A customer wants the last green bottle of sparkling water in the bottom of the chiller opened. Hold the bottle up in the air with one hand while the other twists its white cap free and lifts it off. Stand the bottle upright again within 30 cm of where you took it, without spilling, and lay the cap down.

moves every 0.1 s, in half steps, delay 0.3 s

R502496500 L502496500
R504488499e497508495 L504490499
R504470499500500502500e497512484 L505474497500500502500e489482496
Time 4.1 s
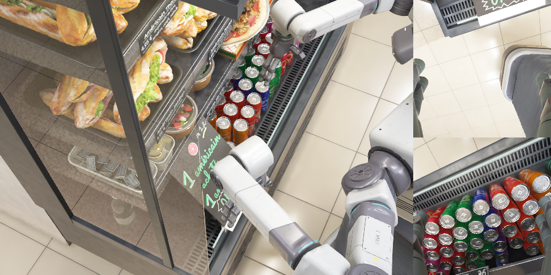C558 R550838524500600500427500432126t500425646i512574647m488574647e642791554 L519818400500600500573500568126t500575645i512426647m488426647e568750318

R504452497e499504474 L505456497e484466491
R504440497502500502500e497492466 L505444497502500502500e478456490
R504442497e497484464 L504444497e474452493
R502454500e499478465 L502452500e471454495
R502464502e500476467 L500460502e469456498
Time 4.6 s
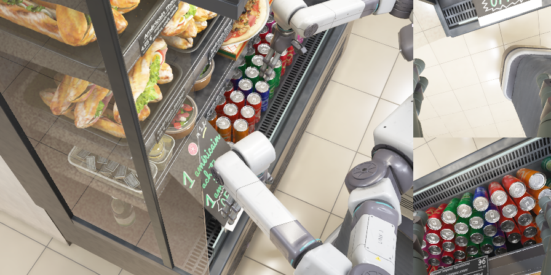C558 R550828524499600501427500432126t500425646i512574647m488574647e642791549 L520810399499600501573500568126t500575645i512426647m488426647e567744316

R503468504e500478467 L500462502e471458499
R500466502e500480465 L500462502498500500500e471458499
R502480500498500500500e499486464 L502474502e470460501
R502496500498500498500e497504470 L502490502e476476504
Re495510483 L500500502500500498500e485492505
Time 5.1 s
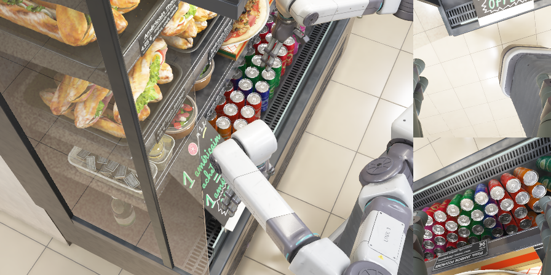C558 R550818524499600501427500432126t500425646i512574647m488574647e642785541 L520799399500600501573500568126t500575645i512426647m488426647e562732314

L500502502500500498500
hold
L504492499
hold
L509498503502500500500
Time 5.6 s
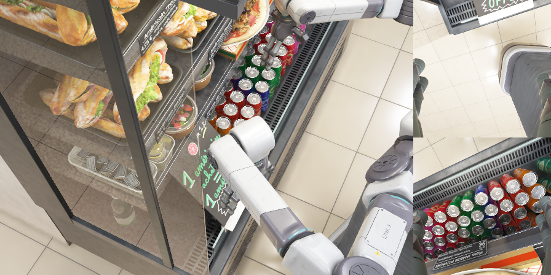C558 R550818524500600500427500432126t500425646i512574647m488574647e642786537 L519799400501600500573499568126t500575645i512426647m488426647e559729315

R502496500 L517504515505500493500
L531512535509498484500e474506513
L544518553516496477500e465506518
L559522569521494468500e457514520
R504494499 L573520581525490459500e450520525
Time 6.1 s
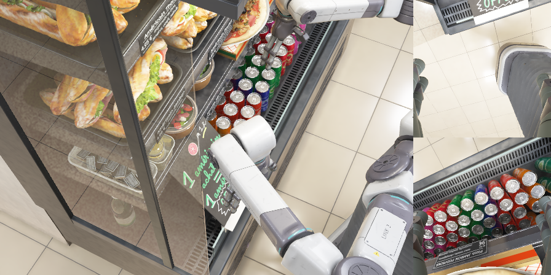C558 R550818524500600500427500432126t500425646i512574647m488574647e642786537 L522800402504600503573495568126t500575645i512426647m488426647e559729315

L583518591527484448500e444528528
L589510600528476440500e440538531
L589504602525470433500e438548531
L581498603522462427500e442556530
L564494600515454422500e448564527
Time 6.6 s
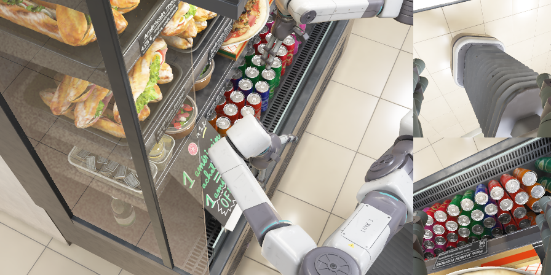C558 R550818524500600500427500432126t500425646i512574647m488574647e642786537 L542805427543586528552451570126t500575645i512426647m488426647e545735322

L548494597508446417500e454574526
L526502589499442415500e463580521
L505516576491440416500e474582515
L491534563481440418500e485584509
L482552550476442419500e494582503
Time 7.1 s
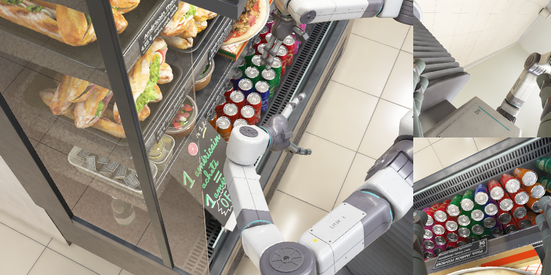C558 R550818524500600500427500432126t500425646i512574647m488574647e642785537 L557805454569539561475434571126t500575645i512426647m488426647e532751329

L482570536470446422500e502578500
L483582521467452427500e508574497
L489584508467458437500e515562491
L496584499468464445500e517554491
L503574493471472452500
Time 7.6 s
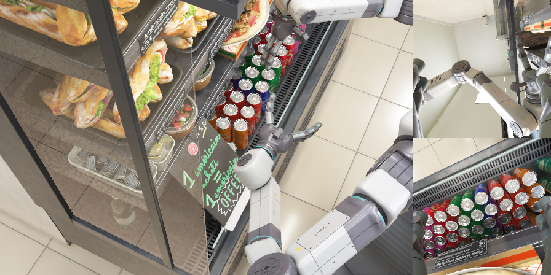C558 R550818524500600500427500432126t500425646i512574647m488574647e642786537 L552819466549512586414492550126t500575645i512426647m488426647e531771330

L506562491477480463500
L506542491484486476500
L507522493490492488500
L505506495495496495500
hold
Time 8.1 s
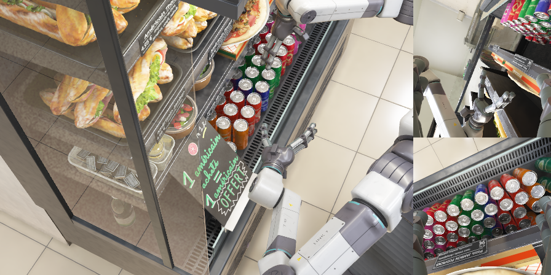C558 R550818524500600500427500432126t500425646i512574647m488574647e642786537 L552838466534516593410535527126t500575645i512426647m488426647e535780328

hold
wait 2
L504494499
L506492497
L506492497
hold
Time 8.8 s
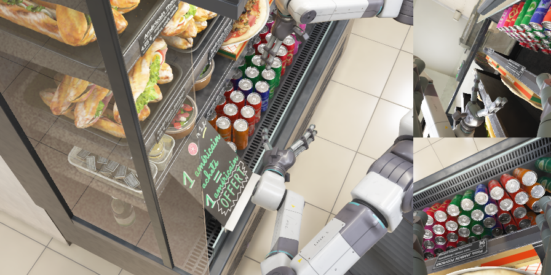C558 R550818524500600500427500432126t500425646i512574647m488574647e642786537 L552840465532518593411540523126t500575645i512426647m488426647e535781327

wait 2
L502496500500498498500
L500496502499496496500
L497496507498492490500
L492496514499488484500
L487496517498486480500
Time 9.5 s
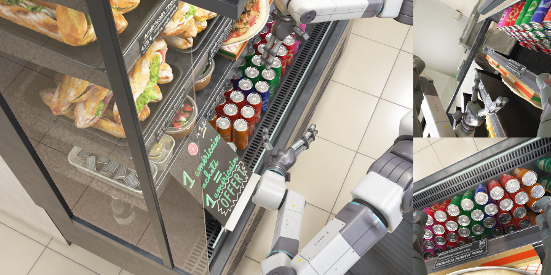C558 R550818524500600500427500432126t500425646i512574647m488574647e642786537 L552839465532517593411541522126t500575645i512426647m488426647e536781327

L481498518495482474500
L477500520494478467500
L475502519495474460500
L473504517494474456500
L470508511495472450500
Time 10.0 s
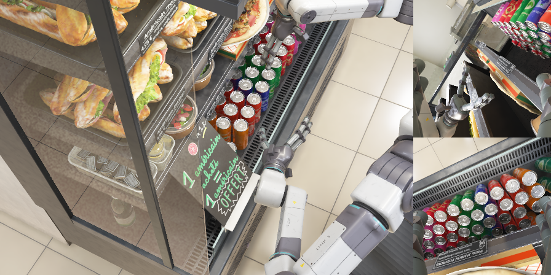C558 R550818524500600500427500432126t500425646i512574647m488574647e642786537 L548840469522515596419557510126t500575645i512426647m488426647e540790326

L467512508495470446500
L467518500494470442500
L468522493495470436500
L469526485498470429500
L473528476500470429500e592558502
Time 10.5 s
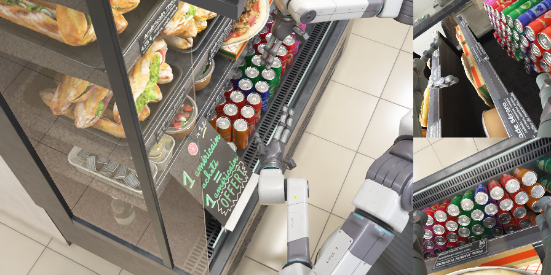C558 R550818524500600500427500432126t500425646i512574647m488574647e642786537 L540842473506513599448585492126t500575645i512426647m488426647e551804325

L478530469502472429500e604556504
L483530462503472426500e611552509
L488530455505474426500e610542511
L493530448509476427500e610532515
L498526445512476429500e609524517
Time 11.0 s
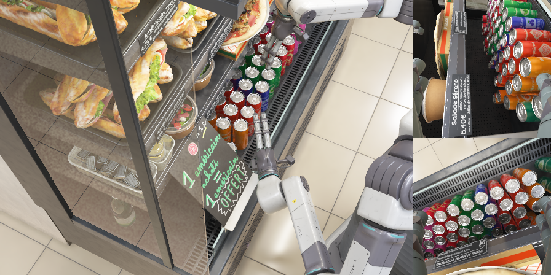C558 R550818524500600500427500432126t500425646i512574647m488574647e642786537 L531851467487517598519597485126t500575645i512426647m488426647e580821324

L504522440514478432500e605516520
L510522439515480436500e599510521
L512516439516480440500e593502522
L514510439517480446500e587496523
L514504441518482452500e579492525
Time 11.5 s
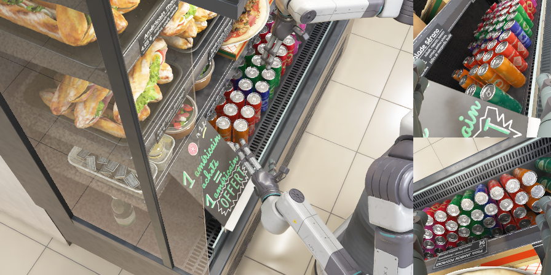C558 R550818524500600500427500432126t500425646i512574647m488574647e642786537 L529859453479519596576564504126t500575645i512426647m488426647e609826328

L514502443519484458500e572490526
L515500447518486464500e561490524
L516500453517488469500e553490523
L515498459514490475500e544490521
L512494465511490482500e535490516
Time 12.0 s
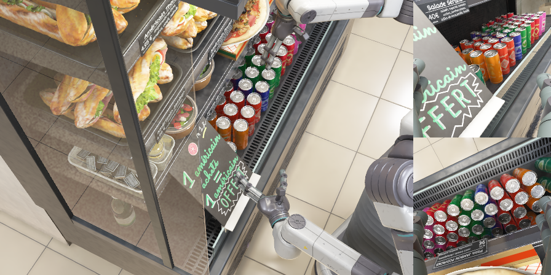C558 R550817524500600500427500432126t500425646i512574647m488574647e642785537 L532861437471515594594522526126t500575645i512426647m488426647e630823334

L509496472509492484500e526492512
L507496483506496491500e516496509
L505496491503498495500
hold
hold
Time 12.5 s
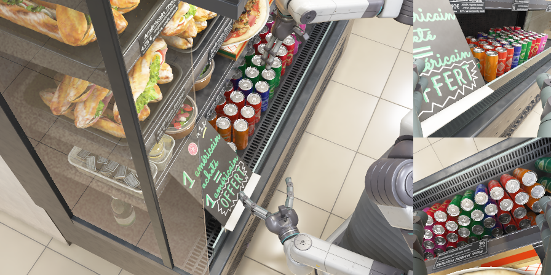C558 R550818524500600500427500432126t500425646i512574647m488574647e642785537 L535861428465511593593499536126t500575645i512426647m488426647e640821338

hold
hold
hold
L500498502
hold
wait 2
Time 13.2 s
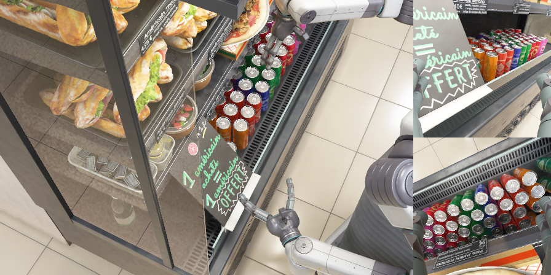C558 R550818524500600500427500432126t500425646i512574647m488574647e642785537 L535861427464511593593498536126t500575645i512426647m488426647e640821338

L497496494t500496500i500504500m500504500
L490496490500496500500t500490500i500510500m500510500
L480494481500492500500t500488500i500512500m500512500
L470494471498490502500t500490500i500511500m500511500
L463494464498488502500t500492500i500511500m500511500
L461492462500486500500t500494500i500511500m500511500
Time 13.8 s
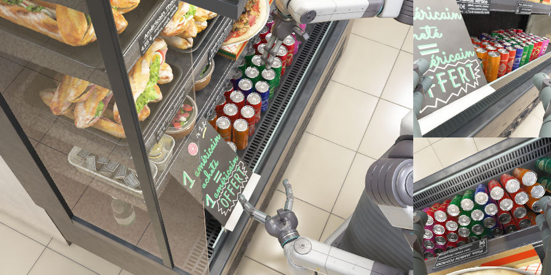C558 R550818524500600500427500432126t500425646i512574647m488574647e642785537 L533861425462511592592498539113t500566646i512436647m488436647e640821339

L458492459500486500500t500495500i500511500m500511500
L458494459498486500500t500494500i500511500m500511500
L459494461498486500500t500493500i500511500m500511500
L459492461500486502500t500492500i500511500m500511500
L457492461500486502500t500491500i500505500m500505500
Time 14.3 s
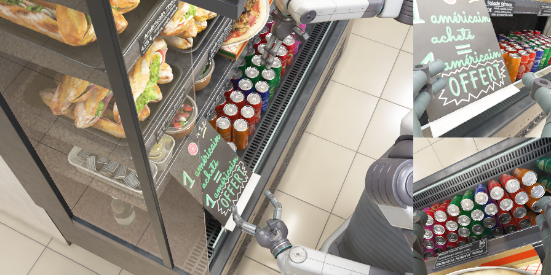C558 R550818524500600500427500432126t500425646i512574647m488574647e642785537 L521860415451511587587499549086t500556646i512452647m488452647e638822339

L459492461498484500500t500491500i500504500m500504500
L459492461498486500500t500491500
L459492461500486502500t500501500i500503500m500503500
L463492464500486500500t500493499i500509499m500509499
L468494469498488500500t500497500i500501500m500501500
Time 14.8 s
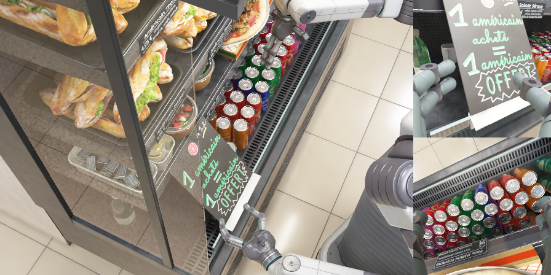C558 R550818524500600500427500432126t500425646i512574647m488574647e642785537 L510859405441512580581499559066t500544646i512461647m488461647e636824339

L478494478498492500500t500492499i500504499m500504499
L487494486500494500500t500499500i500496500m500496500
L495494493
L500496498
hold
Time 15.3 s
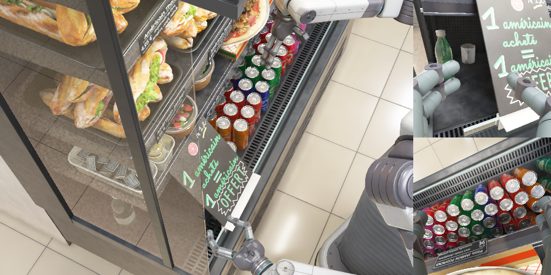C558 R550818524500600500427500432126t500425646i512574647m488574647e642785537 L502858397434512574575500566053t500537645i512466646m488466646e633826339

hold
L494504503500498500500
L485514507498496500500e482510499
L473526509498492500500e474516503
L467534510498490500500
L462534513498490498500
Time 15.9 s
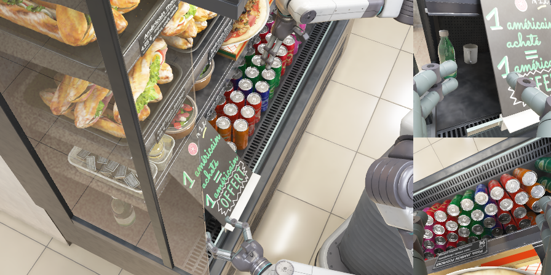C558 R550818524500600500427500432126t500425646i512574647m488574647e642785537 L500859397433512573574500568058t500538646i512463646m488463646e631827339

L462534513498490498500
L462534513498490498500
L460532515498490498500
L458530517498490498500
L456530518498490498500
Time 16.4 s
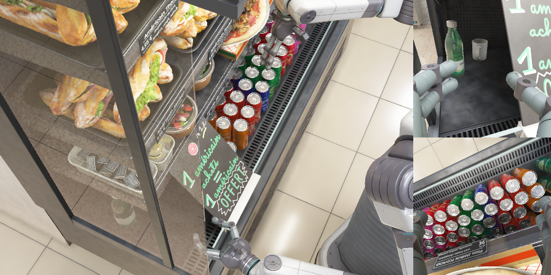C558 R550818524500600500427500432126t500425646i512574647m488574647e642786537 L490869400427514567568501574058t500538646i512463646m488463646e622833342

L455526522498492500500
L457522524498492500500
L459518530500492500500
L459512532500494502500
L457508534500494502500e451516519
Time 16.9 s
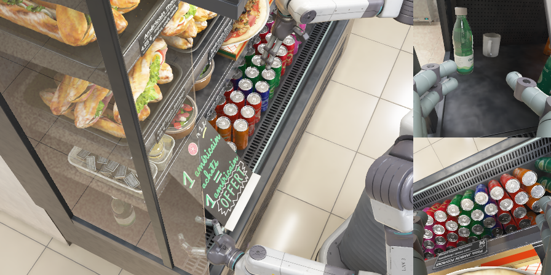C558 R550818524500600500427500432126t500425646i512574647m488574647e642786537 L479876404422516561562501578058t500538646i512463646m488463646e614837346

L457504534
L455500532502498500500
L450498529
L452496525502500502500
L451494523
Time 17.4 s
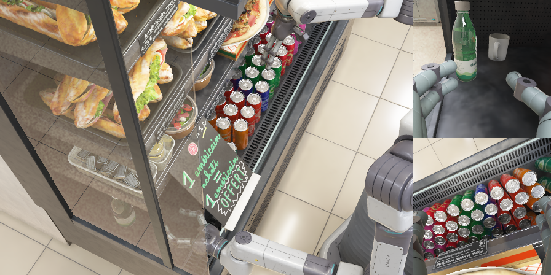C558 R550818524500600500427500432126t500425646i512574647m488574647e642786537 L465880414419515557558501582058t500538646i512463646m488463646e599842352

L460494517
L472494513500498500500
hold
L498496502
hold
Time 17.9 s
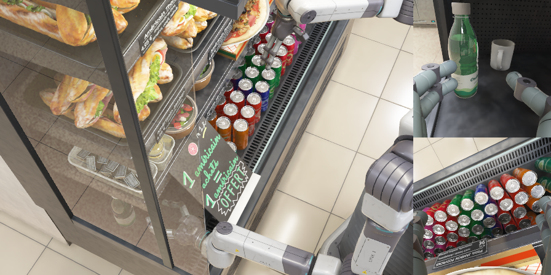C558 R550818524500600500427500432126t500425646i512574647m488574647e642786537 L453880420419513557558501582058t500538646i512463646m488463646e588843357

hold
L496496501t500503500i500497500m500497500
L489496504502498502500t500509500i500492500m500492500
L477494508t500512500i500488500m500488500
L472496511503496504500t500510500
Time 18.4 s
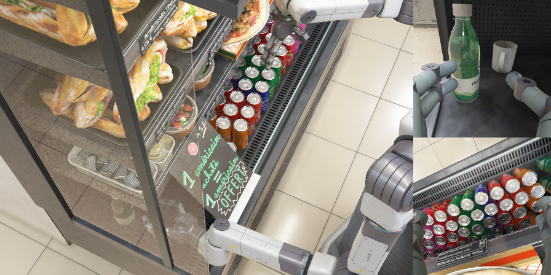C558 R550818524500600500427500432126t500425646i512574647m488574647e642786537 L452880420418513556557501582058t500538646i512463646m488463646e587843358

L466494512503494504500
L466496512503492504500
L461496511501492504500
L463502511501490504500
L463502511503488504500
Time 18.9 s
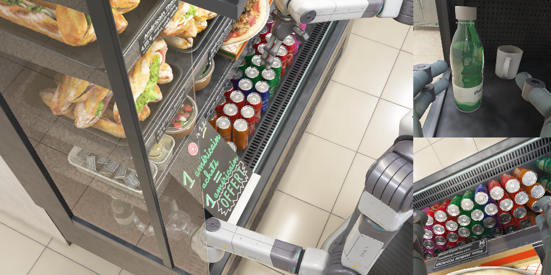C558 R550818524500600500427500432126t500425646i512574647m488574647e642786537 L444879423416510554554500584082t500550646i512451647m488451647e581845365

L466506512503486504500
L465508510503484506500
L467510510503484506500
L468512512501486504500
L469512510500488502500
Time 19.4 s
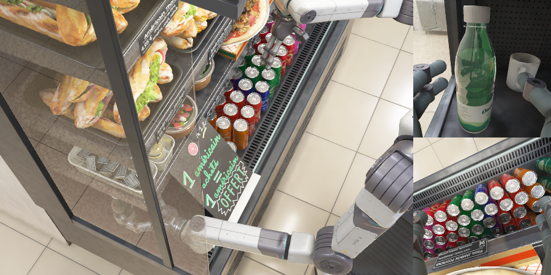C558 R550818524500600500427500432126t500425646i512574647m488574647e642786537 L435881426411507546546500589083t500551646i512451646m488451646e576845378

L479508508500492502500
L487502504500494502500
L494498503
hold
hold
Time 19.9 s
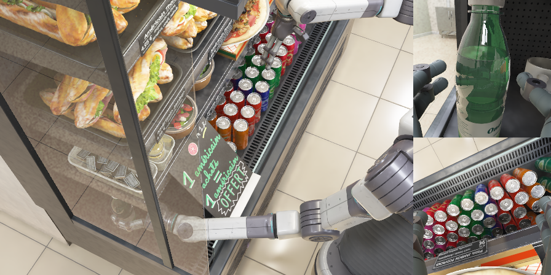C558 R550818524500600500427500432126t500425646i512574647m488574647e642786537 L426885428406503535535500594083t500551646i512451646m488451646e567842397

hold
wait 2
L504494497
hold
L502494498
hold
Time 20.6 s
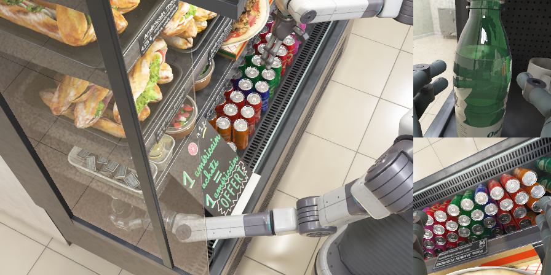C558 R550818524500600500427500432126t500425646i512574647m488574647e642786537 L425885428406502534534500594083t500551646i512451646m488451646e567841398

hold
Lt500496500i500503500m500503500
Lt500494500i500505500m500505500
Li500505500m500505500
Li500505500m500505500
Li500505500m500505500
Li500505500m500505500
Lt500498500i500505500m500505500
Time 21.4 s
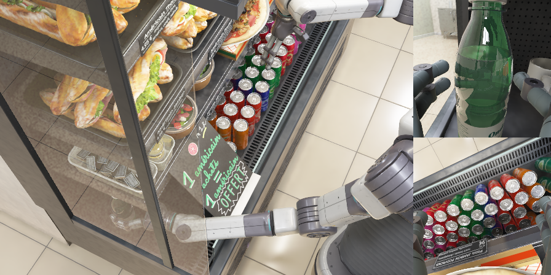C558 R550818524500600500427500432126t500425646i512574647m488574647e642786537 L425885428406502534534500594073t500545646i512455646m488455646e567841398

Lt500496500i500505500m500505500
Lt500496500i500505500m500505500
Lt500495500i500505500m500505500
Lt500495500i500501500m500501500
Lt500495500i500499500m500499500
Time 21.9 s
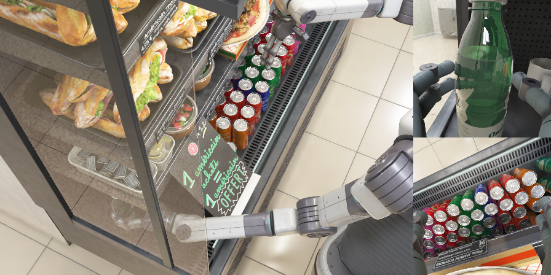C558 R550818524500600500427500432126t500425646i512574647m488574647e642786537 L425885428406502534534500594063t500543646i512462646m488462646e567841398

Lt500495499i500504499m500504499
Lt500486497i500513498m500513498
Lt500477494i500521496m500521496
L504494499t500476494i500521496m500521496
Lt500474493i500522495m500522495
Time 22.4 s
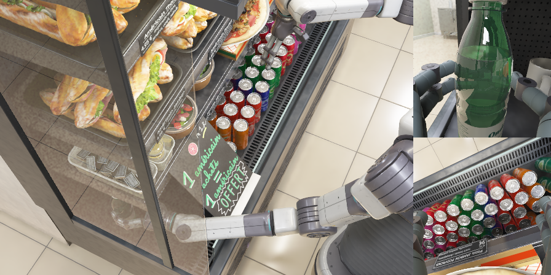C558 R550818524500600500427500432126t500425646i512574647m488574647e642786537 L425885428406502534534500594058t500538646i512463646m488463646e567841398

hold
hold
hold
hold
hold
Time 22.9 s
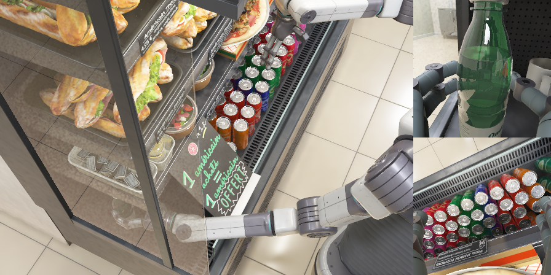C558 R550818524500600500427500432126t500425646i512574647m488574647e642786537 L425885428406502534534500594052t500536645i512467646m488467646e567841398

hold
hold
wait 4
R503498495500504500500t500505500i500495500m500495500e498494500 L509492496500504500500
R505498491500508500500t500511500i500489500m500489500e498488502 L519488493500508498500
R505496483500516502500t500511500i500489500m500489500e501484504 L532480486498512498500
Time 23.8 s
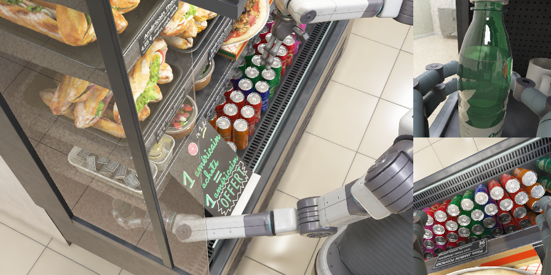C558 R550818524500600500427500432126t500425646i512574647m488574647e642786537 L425885428406502534534500594051t500536645i512467646m488467646e567841398

R506498477500524502500t500510499i500489499m500489499e501480506 L544474484497516496500
R508498474500528500500t500507500i500489500m500489500e499476506 L550470485497518496500
R509498472500530500500t500506500i500489500m500489500e497476507 L554472484497518496500
R507498470500532500500t500506500i500488500m500488500e497476505 L558472482497516496500
R507500470500532500500t500506500i500489500m500489500e496474503 L560474481500514498500
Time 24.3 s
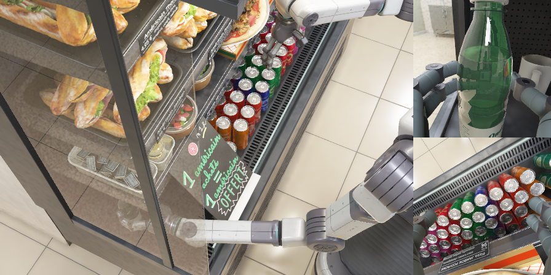C558 R550818520500600500418500443103t500439646i512559647m488559647e643781539 L432882426410506543543501590051t500536645i512468646m488467646e576845381

R507500470500530500500t500507500i500489500m500489500e496474501 L559476479500510498500
R507500470498530500500t500508500i500488500m500488500e496486499 L561478477500508500500e541492446
R507500470498532500500t500509500i500489500m500489500 L561478475500508500500e543494454
R507498470500532500500t500509500i500495500m500495500 L558476473e546494463
R507498470500530500500t500509500i500497500m500497500 L558474473500504500500e547490465
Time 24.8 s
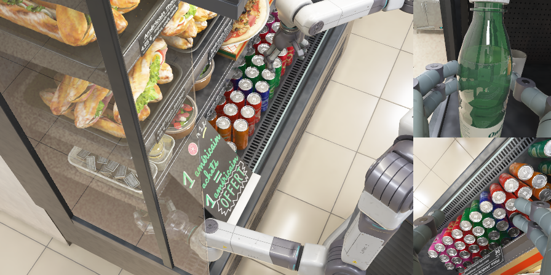C558 R552819512500600501405500468077t500448646i512542647m488542647e643775540 L448877421416509554554501584051t500536645i512468646m488467646e587844361

R507498468500530500500t500509500i500498500m500498500 L556472472500504502500e547488467
R507500470500530500500t500502499i500496499m500496499 L551470469500504502500e543488470
R507500470500532500500t500508498i500491498m500491498 L553470468500504502500e545486470
R507498470500532502500t500504500i500500499m500500499 L553466468500504502500
R507498470500530502500t500507500i500498500m500498500e493492497 L549466469500504500500
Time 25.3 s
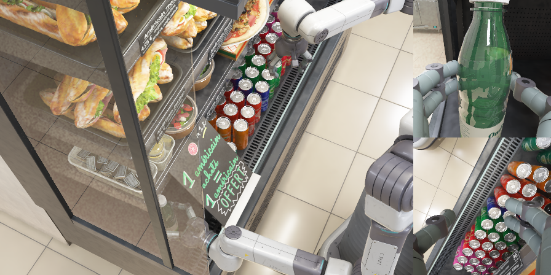C558 R553819504500600500400500496055t500462646i512534647m488534647e641777539 L462872414419509557558501582051t500536645i512468646m488467646e601841351

R507500470500530500500t500500501i500504501m500504501e492478499 L549464469500504500500
R507498470500530500500e491484495 L550464473498506502500
R507498470500532500500e491498494 L552462475498506502500
R507498470500532500500e490506492 L552460475498506502500
R507500472500530500500e490508492 L551462477498508502500
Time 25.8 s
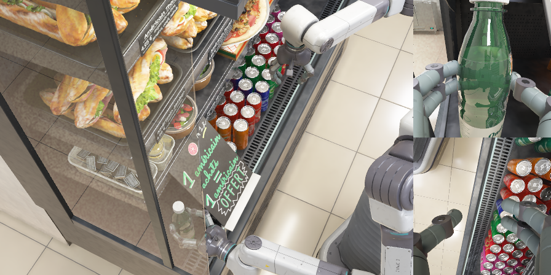C558 R553819497500600500403500522046t500468645i512531646m488531646e640775538 L474865406420509560560501580051t500536645i512468646m488467646e611837344

R507498470500530500500e492506489 L553462478498510502500
R507500470500530500500 L555464478498514502500
R507498470500530500500 L558466482500518500500
R507500472500530500500 L558470486502520498500
R505498471500532502500 L563470491502524498500
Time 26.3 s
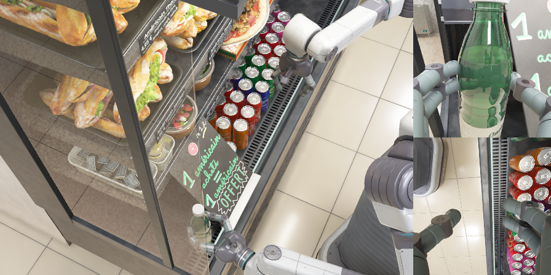C558 R555820489500600500413500549050t500466646i512533646m488533646e638776536 L488856400424509565565504576051t500536645i512468646m488467646e624830339

R507500470498532502500 L567476498504530497500
R507498468498530500500 L570480508504534497500
R507498470500530500500e489486494 L571488522504534499500
R507498470500532500500e487470496 L573496534504536499500
R507500470500532500500e489478494 L571502546502538500500
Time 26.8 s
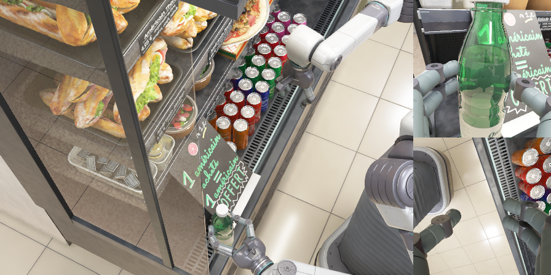C558 R556821481500600500433500574050t500466646i512533646m488533646e635778533 L506849397442509581581501558051t500536645i512468646m488467646e634822335

R507500470500530500500 L569508555500536500500
R507498470500530500500 L571514567502536500500
R507498470500530500500 L568518575502534500500
R507498470500532500500 L565518582502530500500
R507500470500532500500 L564520584502528500500
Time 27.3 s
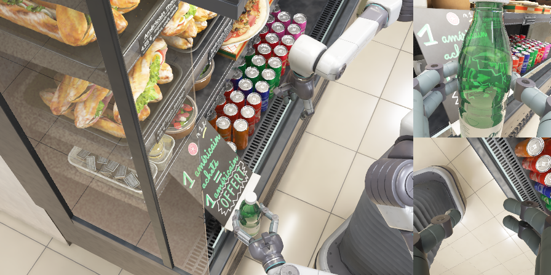C558 R557821474500600500454500589050t500466646i512533646m488533646e633774532 L523850407468508594595500532051t500536645i512468646m488467646e634820333

R507500470500530500500 L562520585502524500500
R507498470500530502500 L560518587500520500500e478516504
R507498470500530502500 L560518589500518500500e477518506
R507498470500530500500 L560516589498516500500
R505500473500530500500 L555514584498512500500
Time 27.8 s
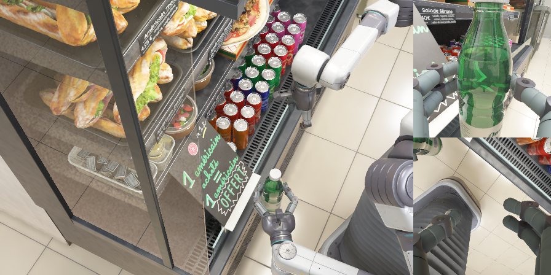C558 R558822465501600500484500599050t500466646i512533646m488533646e629777528 L542857431495506600600499505051t500536645i512468646m488467646e628824334

R506498477500526500500 L549510573498508502500
R507498481500520500500 L538506556498506502500
R504498487500512500500 L524500534496504501500
Re498494498 L513498516
hold
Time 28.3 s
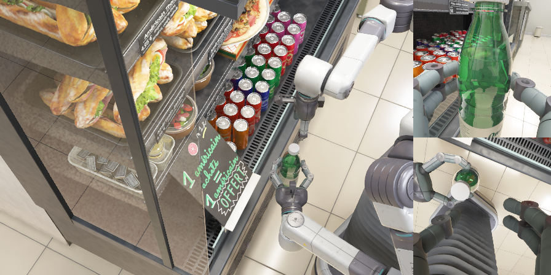C558 R559822458500600500508500600050t500466646i512533646m488533646e627778525 L556861452506507600600500494051t500536645i512468646m488467646e625828337

hold
hold
hold
R504496499
R506494499 L500496500
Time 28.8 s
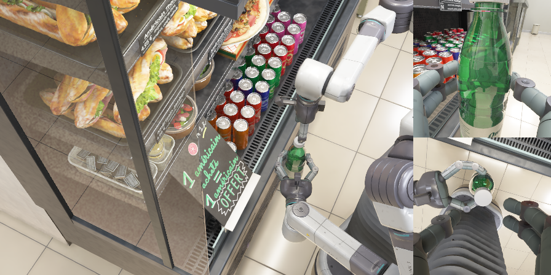C558 R559822457500600500513500599050t500466646i512533646m488533646e626777524 L559862456508508599600500492051t500536645i512468646m488467646e625829338

hold
hold
hold
R502504502t500502500i500499500m500499500
R502514502498502500500t500506499i500496500m500496500
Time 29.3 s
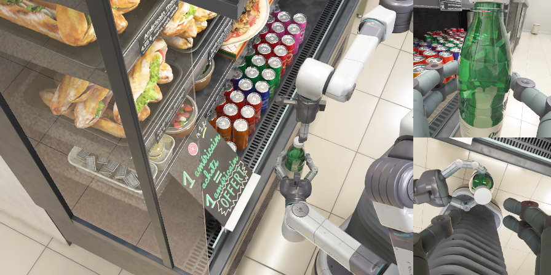C558 R559822457500600500513500599050t500466646i512533646m488533646e626777524 L559862456508508599600500492051t500536645i512468646m488467646e624829338

R504528501498504500500t500502500i500499500m500499500
R504538501498506500500t500506498i500495499m500495499
R504540501498504502500t500499500i500499500m500499500
R502542502498504502500
R502542500i500501501m500501501
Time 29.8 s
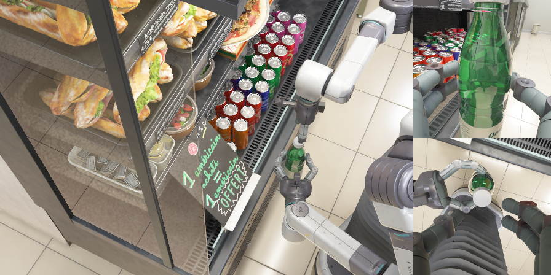C558 R559825457501600499515501599044t500469645i512531646m488531646e627779525 L559862456508508599600500492051t500536645i512468646m488467646e624829338

R504540499498502500500
R504532499
R502520502500500500500
R502508500
hold
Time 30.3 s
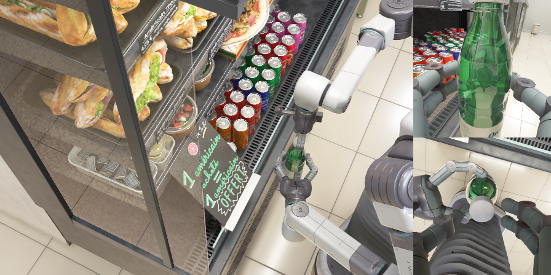C558 R559838457500600497518503598044t500469645i512530647m488530647e629786525 L559862456508508599600500492051t500536645i512468646m488467646e624829338

hold
hold
Rt500504501i500494500m500494500
hold
Rt500505500i500494500m500494500
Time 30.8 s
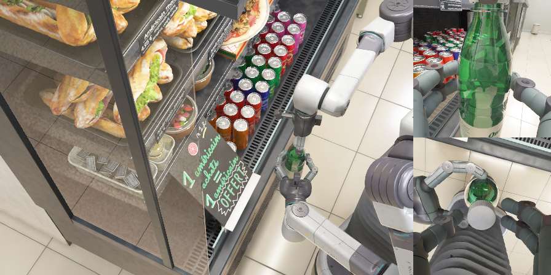C558 R559840457500600498518502598044t500469645i512530647m488530647e629787525 L559862456508508599600500492051t500536645i512468646m488467646e624829338

Rt500506500i500494500m500494500
Rt500506500i500494500m500494500
Rt500506500i500494500m500494500
Rt500506500i500494500m500494500
Rt500501499i500499499m500494499
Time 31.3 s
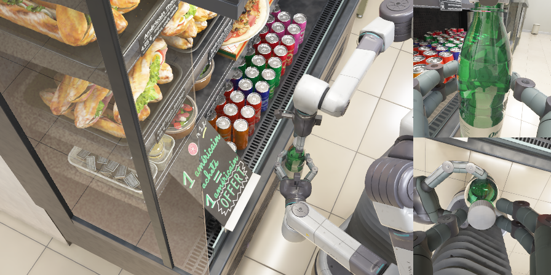C558 R559840457500600498518502598030t500475646i512522647m488522647e629787525 L559862456508508599600500492051t500536645i512468646m488467646e624829338

Rt500507498i500495498m500496498
Rt500516494i500488496m500490496
Rt500525489i500482493m500484493
Rt500526488i500480492m500482492
Ri500479492m500481493
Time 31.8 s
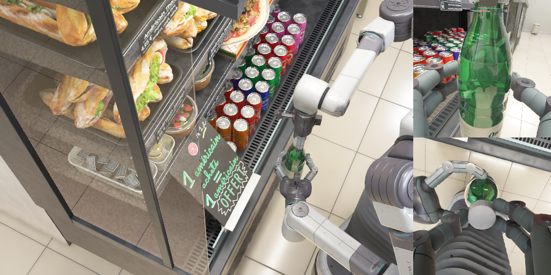C558 R559840457500600498518502598024t500477646i512520647m488518647e629787525 L559862456508508599600500492051t500536645i512468646m488467646e624829338

hold
hold
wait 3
R502496500500484500500
R502496502500466502500e499488504
R502496502500446502500
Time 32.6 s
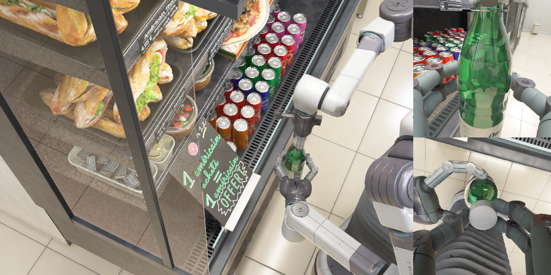C558 R559840457500600498518502598021t500480645i512519647m488517647e629787525 L559862456508508599600500492051t500536645i512468646m488467646e624829338

R504496501500432502500
R504496499498416502500
R502496502498404502500e497480505
R502496502500398502500
R502496502500400502500 L502496500
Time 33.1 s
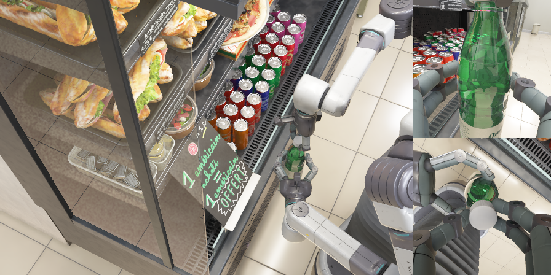C558 R560840457500600498467502594021t500480645i512519647m488517647e629784526 L559862456508508599600500492051t500536645i512468646m488467646e624829338

R502496500498400502500e498482502
R502496500498398502500
R502496500500398502500
R502496500500398502500
R500496502500398502500e496484501
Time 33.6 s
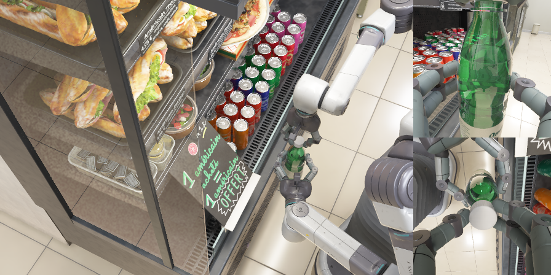C558 R559840458500600497405501530021t500480645i512519647m488517647e628779527 L559862456508508599600500492051t500536645i512468646m488467646e624829338

R500496502498398502500
R502496500498398502500
R502494500500400502500e498486500
R502496500501400504500
R502496500500400502500
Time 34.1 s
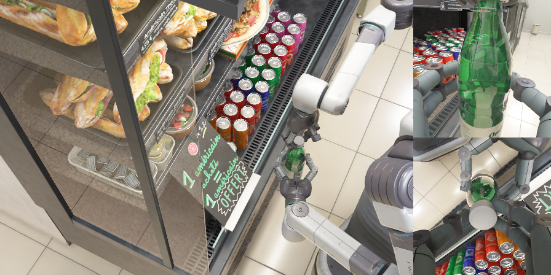C558 R559840458500600497419499441021t500480645i512519647m488517647e628776527 L559862456508508599600500492051t500536645i512468646m488467646e624829338

R502496500500398502500e496486499
R502496500500398502500
R502496500500398502500 L502496500
R502496500500400502500
R504496499501400504500e498488498
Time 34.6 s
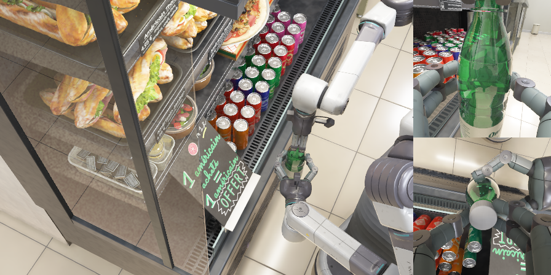C558 R559840457500600497489498401021t500480645i512519647m488517647e627773527 L559862456508508599600500492051t500536645i512468646m488467646e624829338

R504496499501400504500
R504494499501398504500
R504496497500400502500
R502496500500400502500e498490498
R502496500500398502500
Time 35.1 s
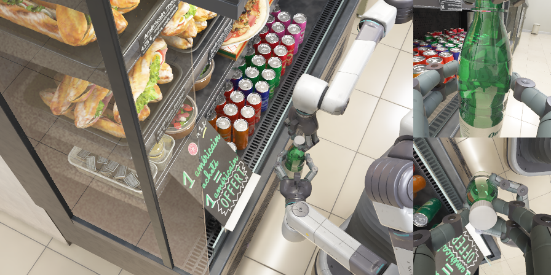C558 R559840457500600498579499439021t500480645i512519647m488517647e627770527 L559862456508508599600500492051t500536645i512468646m488467646e624829338

R504496499501398504500
R504496499499402504500e500492500
R504496499498412502500
R504496499500430502500
R504498499500448502500
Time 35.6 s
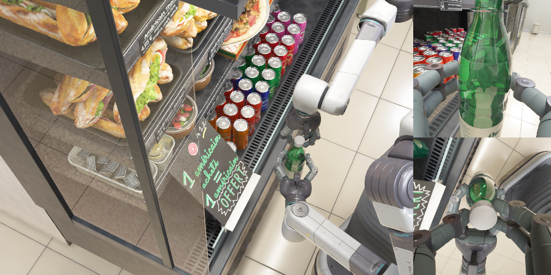C558 R559840457500600498597501526021t500480645i512519647m488517647e626768527 L559862456508508599600500492051t500536645i512468646m488467646e624829338

R502496500500464502500
R502494500500482500500
Rt500524490m500481492 Lt500476494
R502492500
R502490502
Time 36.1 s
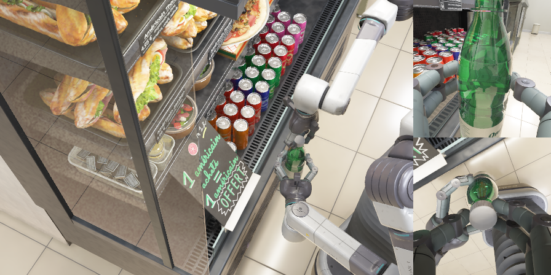C558 R559839457500600498577501564021t500480645i512519647m488517647e626767526 L559862456508508599600500492051t500536645i512468646m488467646e624829338

R504486501
R504486499
R502486500
R502488500
hold
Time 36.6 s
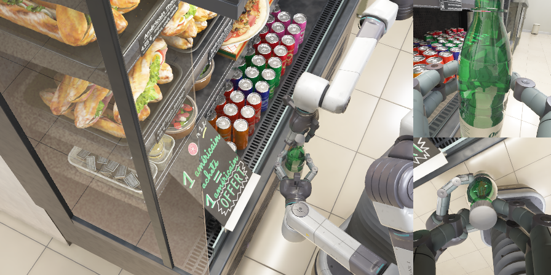C558 R559837457500600498577501564021t500480645i512519647m488517647e626766527 L559862456508508599600500492051t500536645i512468646m488467646e624829338

hold
R502496502
hold
R502494500
R504486499500502502500
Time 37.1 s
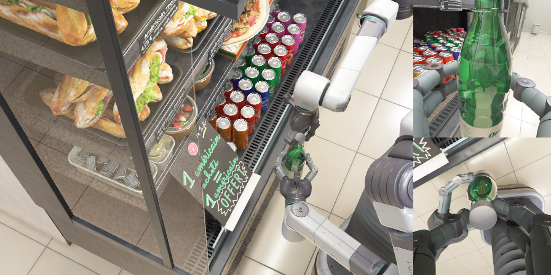C558 R559836457500600498577501564021t500480645i512519647m488517647e626766527 L559862456508508599600500492051t500536645i512468646m488467646e624829338

R504476499500504502500
R502464500500508500500
R500456502500510500500e500478500 L502496498
R499464508500518500500e503480504 L494494489502498500500
R496476513500528500500e503488504 L485490474502494500500
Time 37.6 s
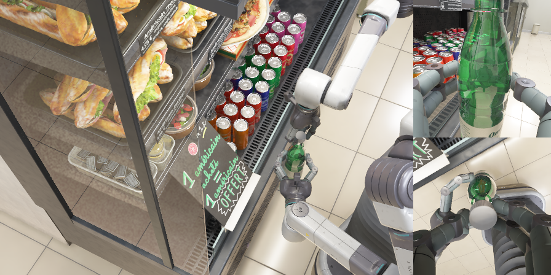C558 R559832457500600498579502562021t500480645i512519647m488517647e627764527 L559862456508508599600500492051t500536645i512468646m488467646e624829338

R493488517500534498500 L471484452504490501500
R491492520500536498500 L460480434504486501500
R492496522500538500500 L449478420504484501500
R492496522502540500500 L442474413502480502500
R492496522502538500500 L439472409502478502500
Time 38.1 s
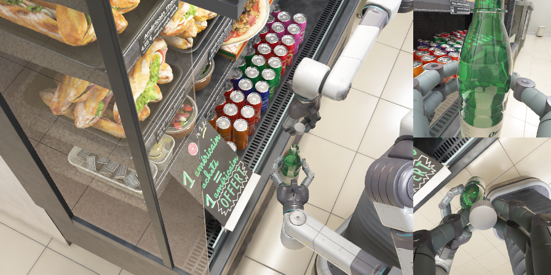C558 R557826461500600498592501540021t500480645i512519647m488517647e628761528 L553860447501506600600500499051t500536645i512468646m488467646e627826336

R492496522500538500500 L437472410502476500500
R492496522500538500500 L440474413500474500500
R492496522500538500500e502494502 L438472415500470500500
R492498522502538500500 L435472418500468500500
R492504522502540500500 L431474421500466500500
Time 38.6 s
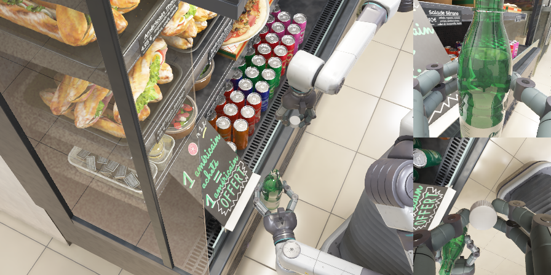C558 R554826467500600498600500505021t500480645i512519647m488517647e629761529 L535854423481505598598501519051t500536645i512468646m488467646e633822334

R490512522500540500500 L429480429500464500500
R490516524500538500500 L428482440500462500500
R490518526500538500500 L427488452500462502500
R492518524500536502500 L427496464500462502500
R492518522502538502500 L423506479498464502500e472526513
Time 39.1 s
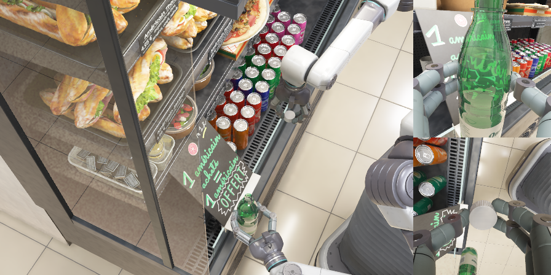C558 R551829473500600499595499469021t500480645i512519647m488517647e629762530 L516849403451506587587500549051t500536645i512468646m488467646e637822337

R490518522502538500500e497506496 L420516494498466500500e461528507
R490518522500538500500e497506496 L424524509500472500500e451532511
R490516524500538500500e498508498 L428528519500478502500e446536516
R492518524500538500500e498512498 L435532526500484502500e442536516
R490518524500538500500 L440534529500488500500
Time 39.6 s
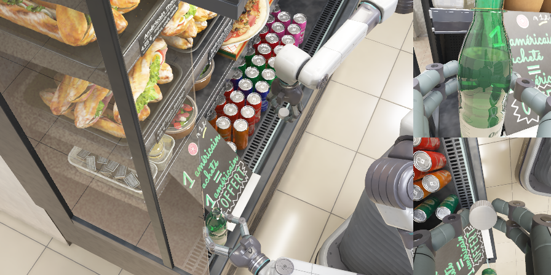C558 R548835479500600500579500438021t500480645i512519647m488517647e630764530 L494853398427505568569501573051t500536645i512468646m488467646e630829341

R490516524500538500500 L444532528500490500500
R492518522502538500500 L448530527500492500500
R492520522502538500500 L450530529500494498500
R492522522500538500500 L451528531500494498500
R492526522500538500500 L451526533500494500500
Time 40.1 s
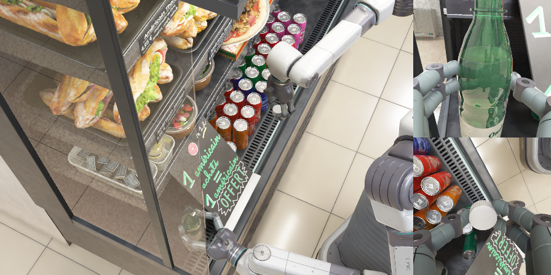C558 R545840485500600500555499417021t500480645i512519647m488517647e630767530 L478862404420505560560501580051t500536645i512468646m488467646e618836345

R492532522500538500500e494514491 L449524533500494500500
R493534519500538500500 L449522533500494500500
R493534519502538500500 L447518532498494500500
R493536517502538500500 L449518531498496498500
R493536517500538502500 L445514532500496498500
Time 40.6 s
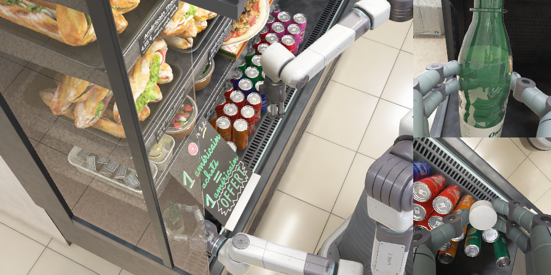C558 R542849491501600500519499402021t500480645i512519647m488517647e629771529 L463871413417505556556501583051t500536645i512468646m488467646e602843356

R493534519500538502500 L442512529500494498500
R495536519500538500500 L442510529500494500500
R495538515500536500500 L442510527500494500500
R496542511502534500500e491522481 L442514527500494500500
R499546508502530500500e491522481 L441512525500492500500
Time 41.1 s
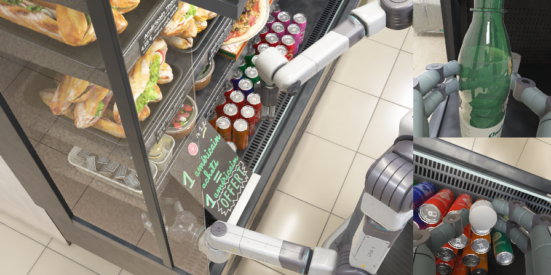C558 R539859496502600500484500401021t500480645i512519647m488517647e628778526 L447876422415506552552501585051t500536645i512468646m488467646e587845366

R501546504500528500500m500480491 L445514522500490500500
R502538502500522502500 L449510519500490502500
R502524502500514502500 L454510518500490502500
R502512500500508500500 L464510514500492500500
L477508510500494500500
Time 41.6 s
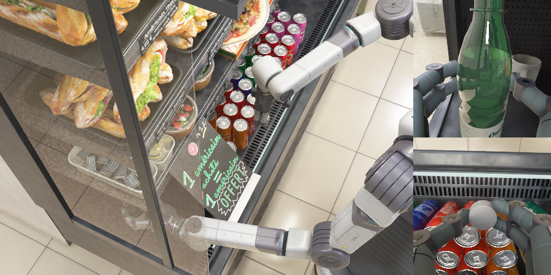C558 R538871498502600500459501409021t500479645i512519647m488517646e627783523 L433881427411506546546501589051t500536645i512468646m488467646e575845379

L489504506
L497502505
hold
Lt500476495m500521494
hold
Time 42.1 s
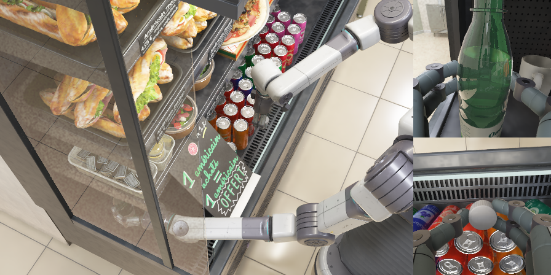C558 R538873498502600500455501411021t500479645i512519647m488517646e626785522 L425885430409505541541501591051t500536645i512468646m488467646e566842392

hold
R504512499 L504498499t500487498i500510498m500510498
R504532499 Lt500500499i500499500m500500501
R504554499 Lt500500499m500499500
R502570502500500502500 Lt500501500i500498500m500498500
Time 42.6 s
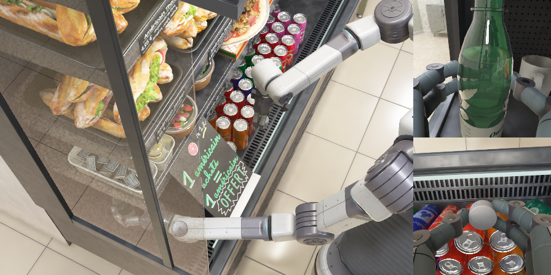C558 R538874498502600500455501411021t500479645i512519647m488517646e626785522 L425885430409505541541501591051t500537645i512468646m488468646e565841393

R502576500e491540461 Lt500501500i500498500m500498500
R502576500e488538455 Lt500501500i500498500m500498500
R502568500e490538453 Lt500507500i500490500m500490500
R504564499e491540451 Lt500512500i500487500m500487500
R504552499e491532451 Lt500510500i500490500m500490500
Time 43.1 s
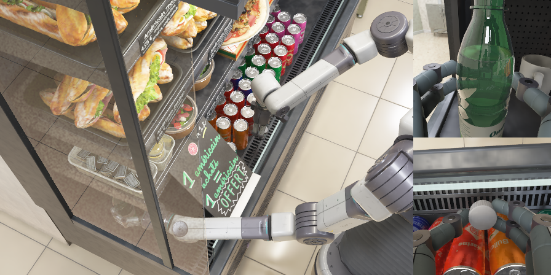C558 R538891498502600500455501411021t500479645i512519647m488517646e625793516 L425885431409505541541501591059t500540645i512464646m488464647e565841393

R504542499e491528451 Lt500503500
R504530499e492522455
R502522500
R502512500
R504508499
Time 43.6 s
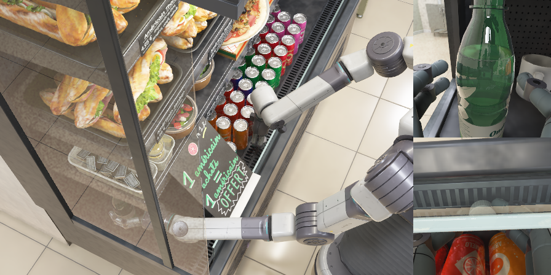C558 R538907498502600500455500411021t500479645i512519647m488517646e623803503 L425885430409505541541501591080t500550645i512453647m488453647e565841393

hold
hold
hold
hold
hold
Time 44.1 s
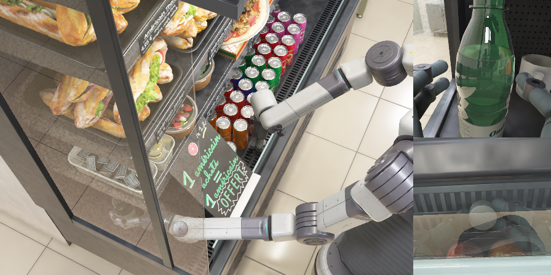C558 R538910498502600500455500411021t500479645i512519647m488517646e622805499 L425885430409505541541501591080t500550645i512452646m488452647e565841393

L504492499
R506494501
hold
L502494500
R504494497
hold
L506492497i500499500m500499500
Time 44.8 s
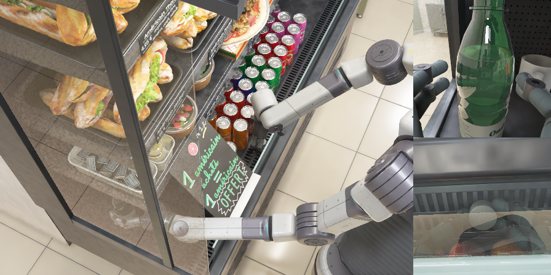C558 R538910499501600500455501411021t500479645i512519647m488517646e623804500 L425885430409505541541501591080t500550645i512452646m488452647e566841393

R504496499 L513490494500504500500
R504498499 L521488490500506498500
L528484485500508498500
R504498499 L538480483499510496500
L544480482497512496500e527506424
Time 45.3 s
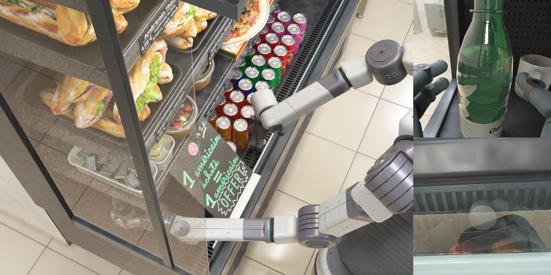C558 R538910498502600500455500411021t500479645i512519647m488517646e622804499 L427884429410506543543500590080t500549645i512452647m488452647e568843389

L546482484497512496500e527502422
L548482483497510496500e526498428
L544484486500508498500e524496441
L534484488500508498500e517496458
L521490494e508498478
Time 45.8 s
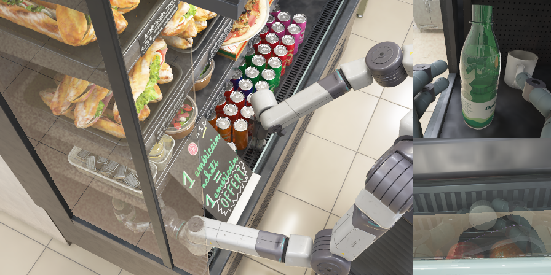C558 R538910498502600500455501411021t500479645i512519647m488517646e622805498 L438881425415510552552500586080t500549645i512452647m488452647e576844370

L510492498e501498494
Le496500503
hold
hold
hold
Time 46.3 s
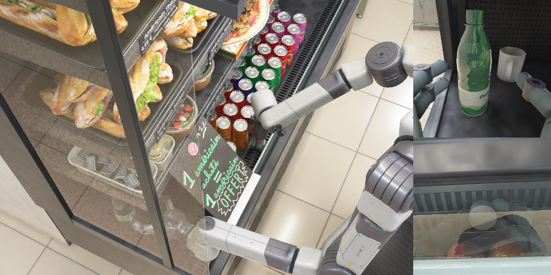C558 R538910498502600500455501411021t500479645i512519647m488517646e622805498 L443879423417511554555500584080t500549645i512452647m488452647e579843363

Rt500518493i500484494m500486494 L515494495500502500500t500497500i500503500m500503500
Rt500506498i500495498m500495498 L529492491500504500500t500492500i500509500m500508500
Rt500499500i500501500m500501500 L546490484498504500500t500498500i500502500m500502500
Rt500499500i500501500 L557488478498506498500t500490500i500507500m500507500
Rt500498500i500501500m500501500 L563488475498506498500t500499500i500504500m500504500
Rt500497500i500502500m500502500 L560486473498504498500t500496500i500505500m500505500
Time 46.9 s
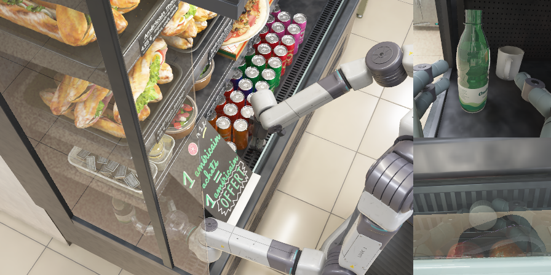C558 R538910498502600500455501411023t500479645i512520647m488518646e622805498 L446879422418511556556500583071t500545645i512457647m488456647e584843359

R506498499498500500500t500494500i500505500m500507500 L560488471498504498500t500496500i500504500m500503500
R506496499t500488500i500510499m500512499 L560486469498506498500t500486498i500509499m500510499
R506488499t500487501i500508500m500513500 L557486466498506498500t500499500i500501500m500501500
R506478497t500489500i500505500m500512500 L555486464498506498500t500502500m500499500
R502466502t500498500i500501500m500503500 L555484464498506498500
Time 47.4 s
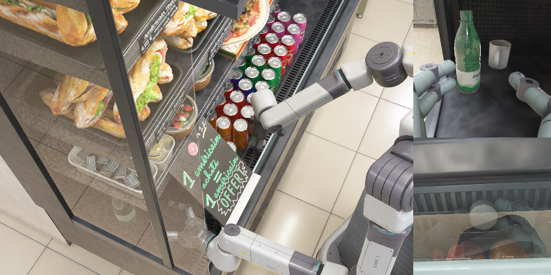C558 R538910498501600499455500411031t500475645i512524647m488522646e622805499 L462877415421514559560501580059t500539645i512462647m488461647e597839347

R502458500t500503500m500499500 L557482464500506498500m500499500e543476468
R502444500t500505500m500497500 L557482468500506498500e544476472
R504432499 L558482471500506498500e547478479
R502422502 L561480475500506498500e551478487
R502418502 L563478477500508498500
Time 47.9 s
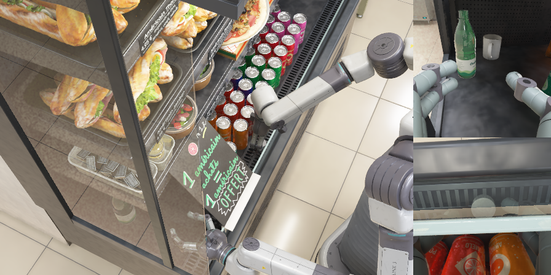C558 R538903498501600499455500411048t500466645i512530647m488532646e624800508 L477874405424517563564501577057t500538645i512463647m488463646e610833338

R504416499e505456538 L566476480500512500500
R510418498e507456539 L568476484500514500500
R521414502e516456546 L571474488500516500500
R531412505e525456550 L575472489500518500500
R541412505e532456553 L578470490502520502500
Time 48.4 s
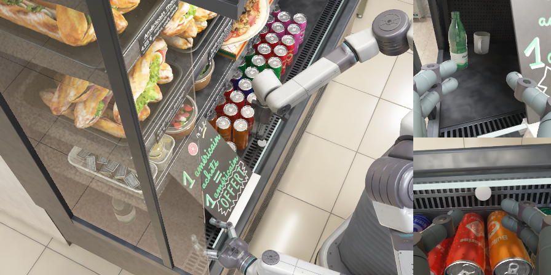C558 R538883498501600499455500411045t500469645i512530647m488531646e627789521 L494869399430519568570500572058t500538645i512463647m488463646e625826335

R551416503e538456552 L580470492502522502500
R562428503 L581470496505524503500
R573438501 L577470497505526503500
R585446499 L562476497505522503500
R583450500 L545482500502514502500
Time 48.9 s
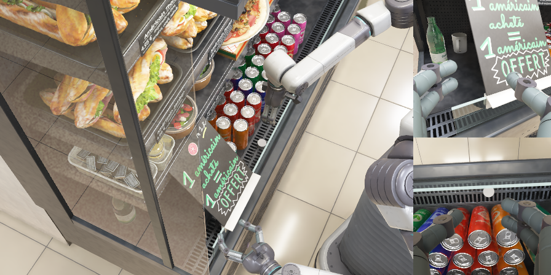C558 R548861499501600499455500411045t500469645i512530647m488531646e637777535 L514862397442518580581500559058t500538645i512463647m488463646e639818334

R565462501 L522490500502506502500
R549472500
R526486499 L500498500500502500500
hold
R502498500 L502498500
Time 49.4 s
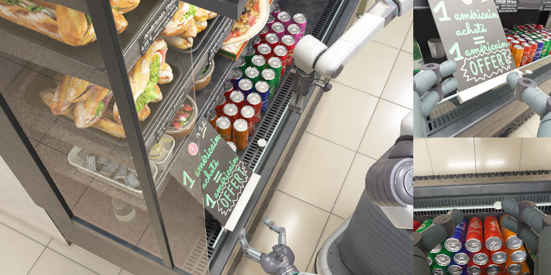C558 R568848499501600499455500411045t500469645i512530647m488531646e651771546 L526858397453515587588500548058t500538645i512463647m488463646e643815334

hold
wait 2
R500498500 L502498500
R500500500
hold
L502498500
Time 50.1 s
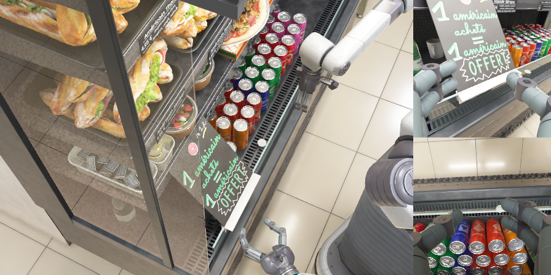C558 R570848499501600499455500411045t500469645i512530647m488531646e651771546 L526858397454515587588500547058t500538645i512463647m488463646e643814334

hold
hold
hold
hold
hold
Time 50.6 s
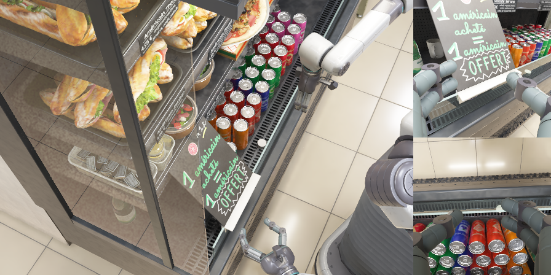C558 R569848499501600499455500411045t500469645i512530647m488531646e651771546 L526858397454515587588500547058t500538645i512463647m488463646e643814334

hold
hold
hold
hold
hold
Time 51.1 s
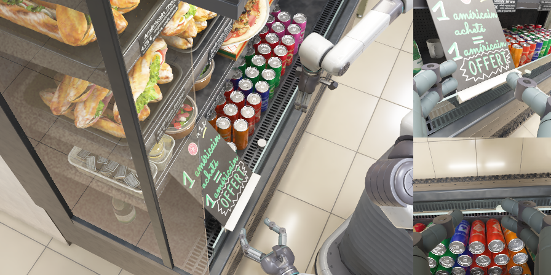C558 R569848499501600499455500411045t500469645i512530647m488531646e651771546 L526858397454515587588500547058t500538645i512463647m488463646e643814334

done
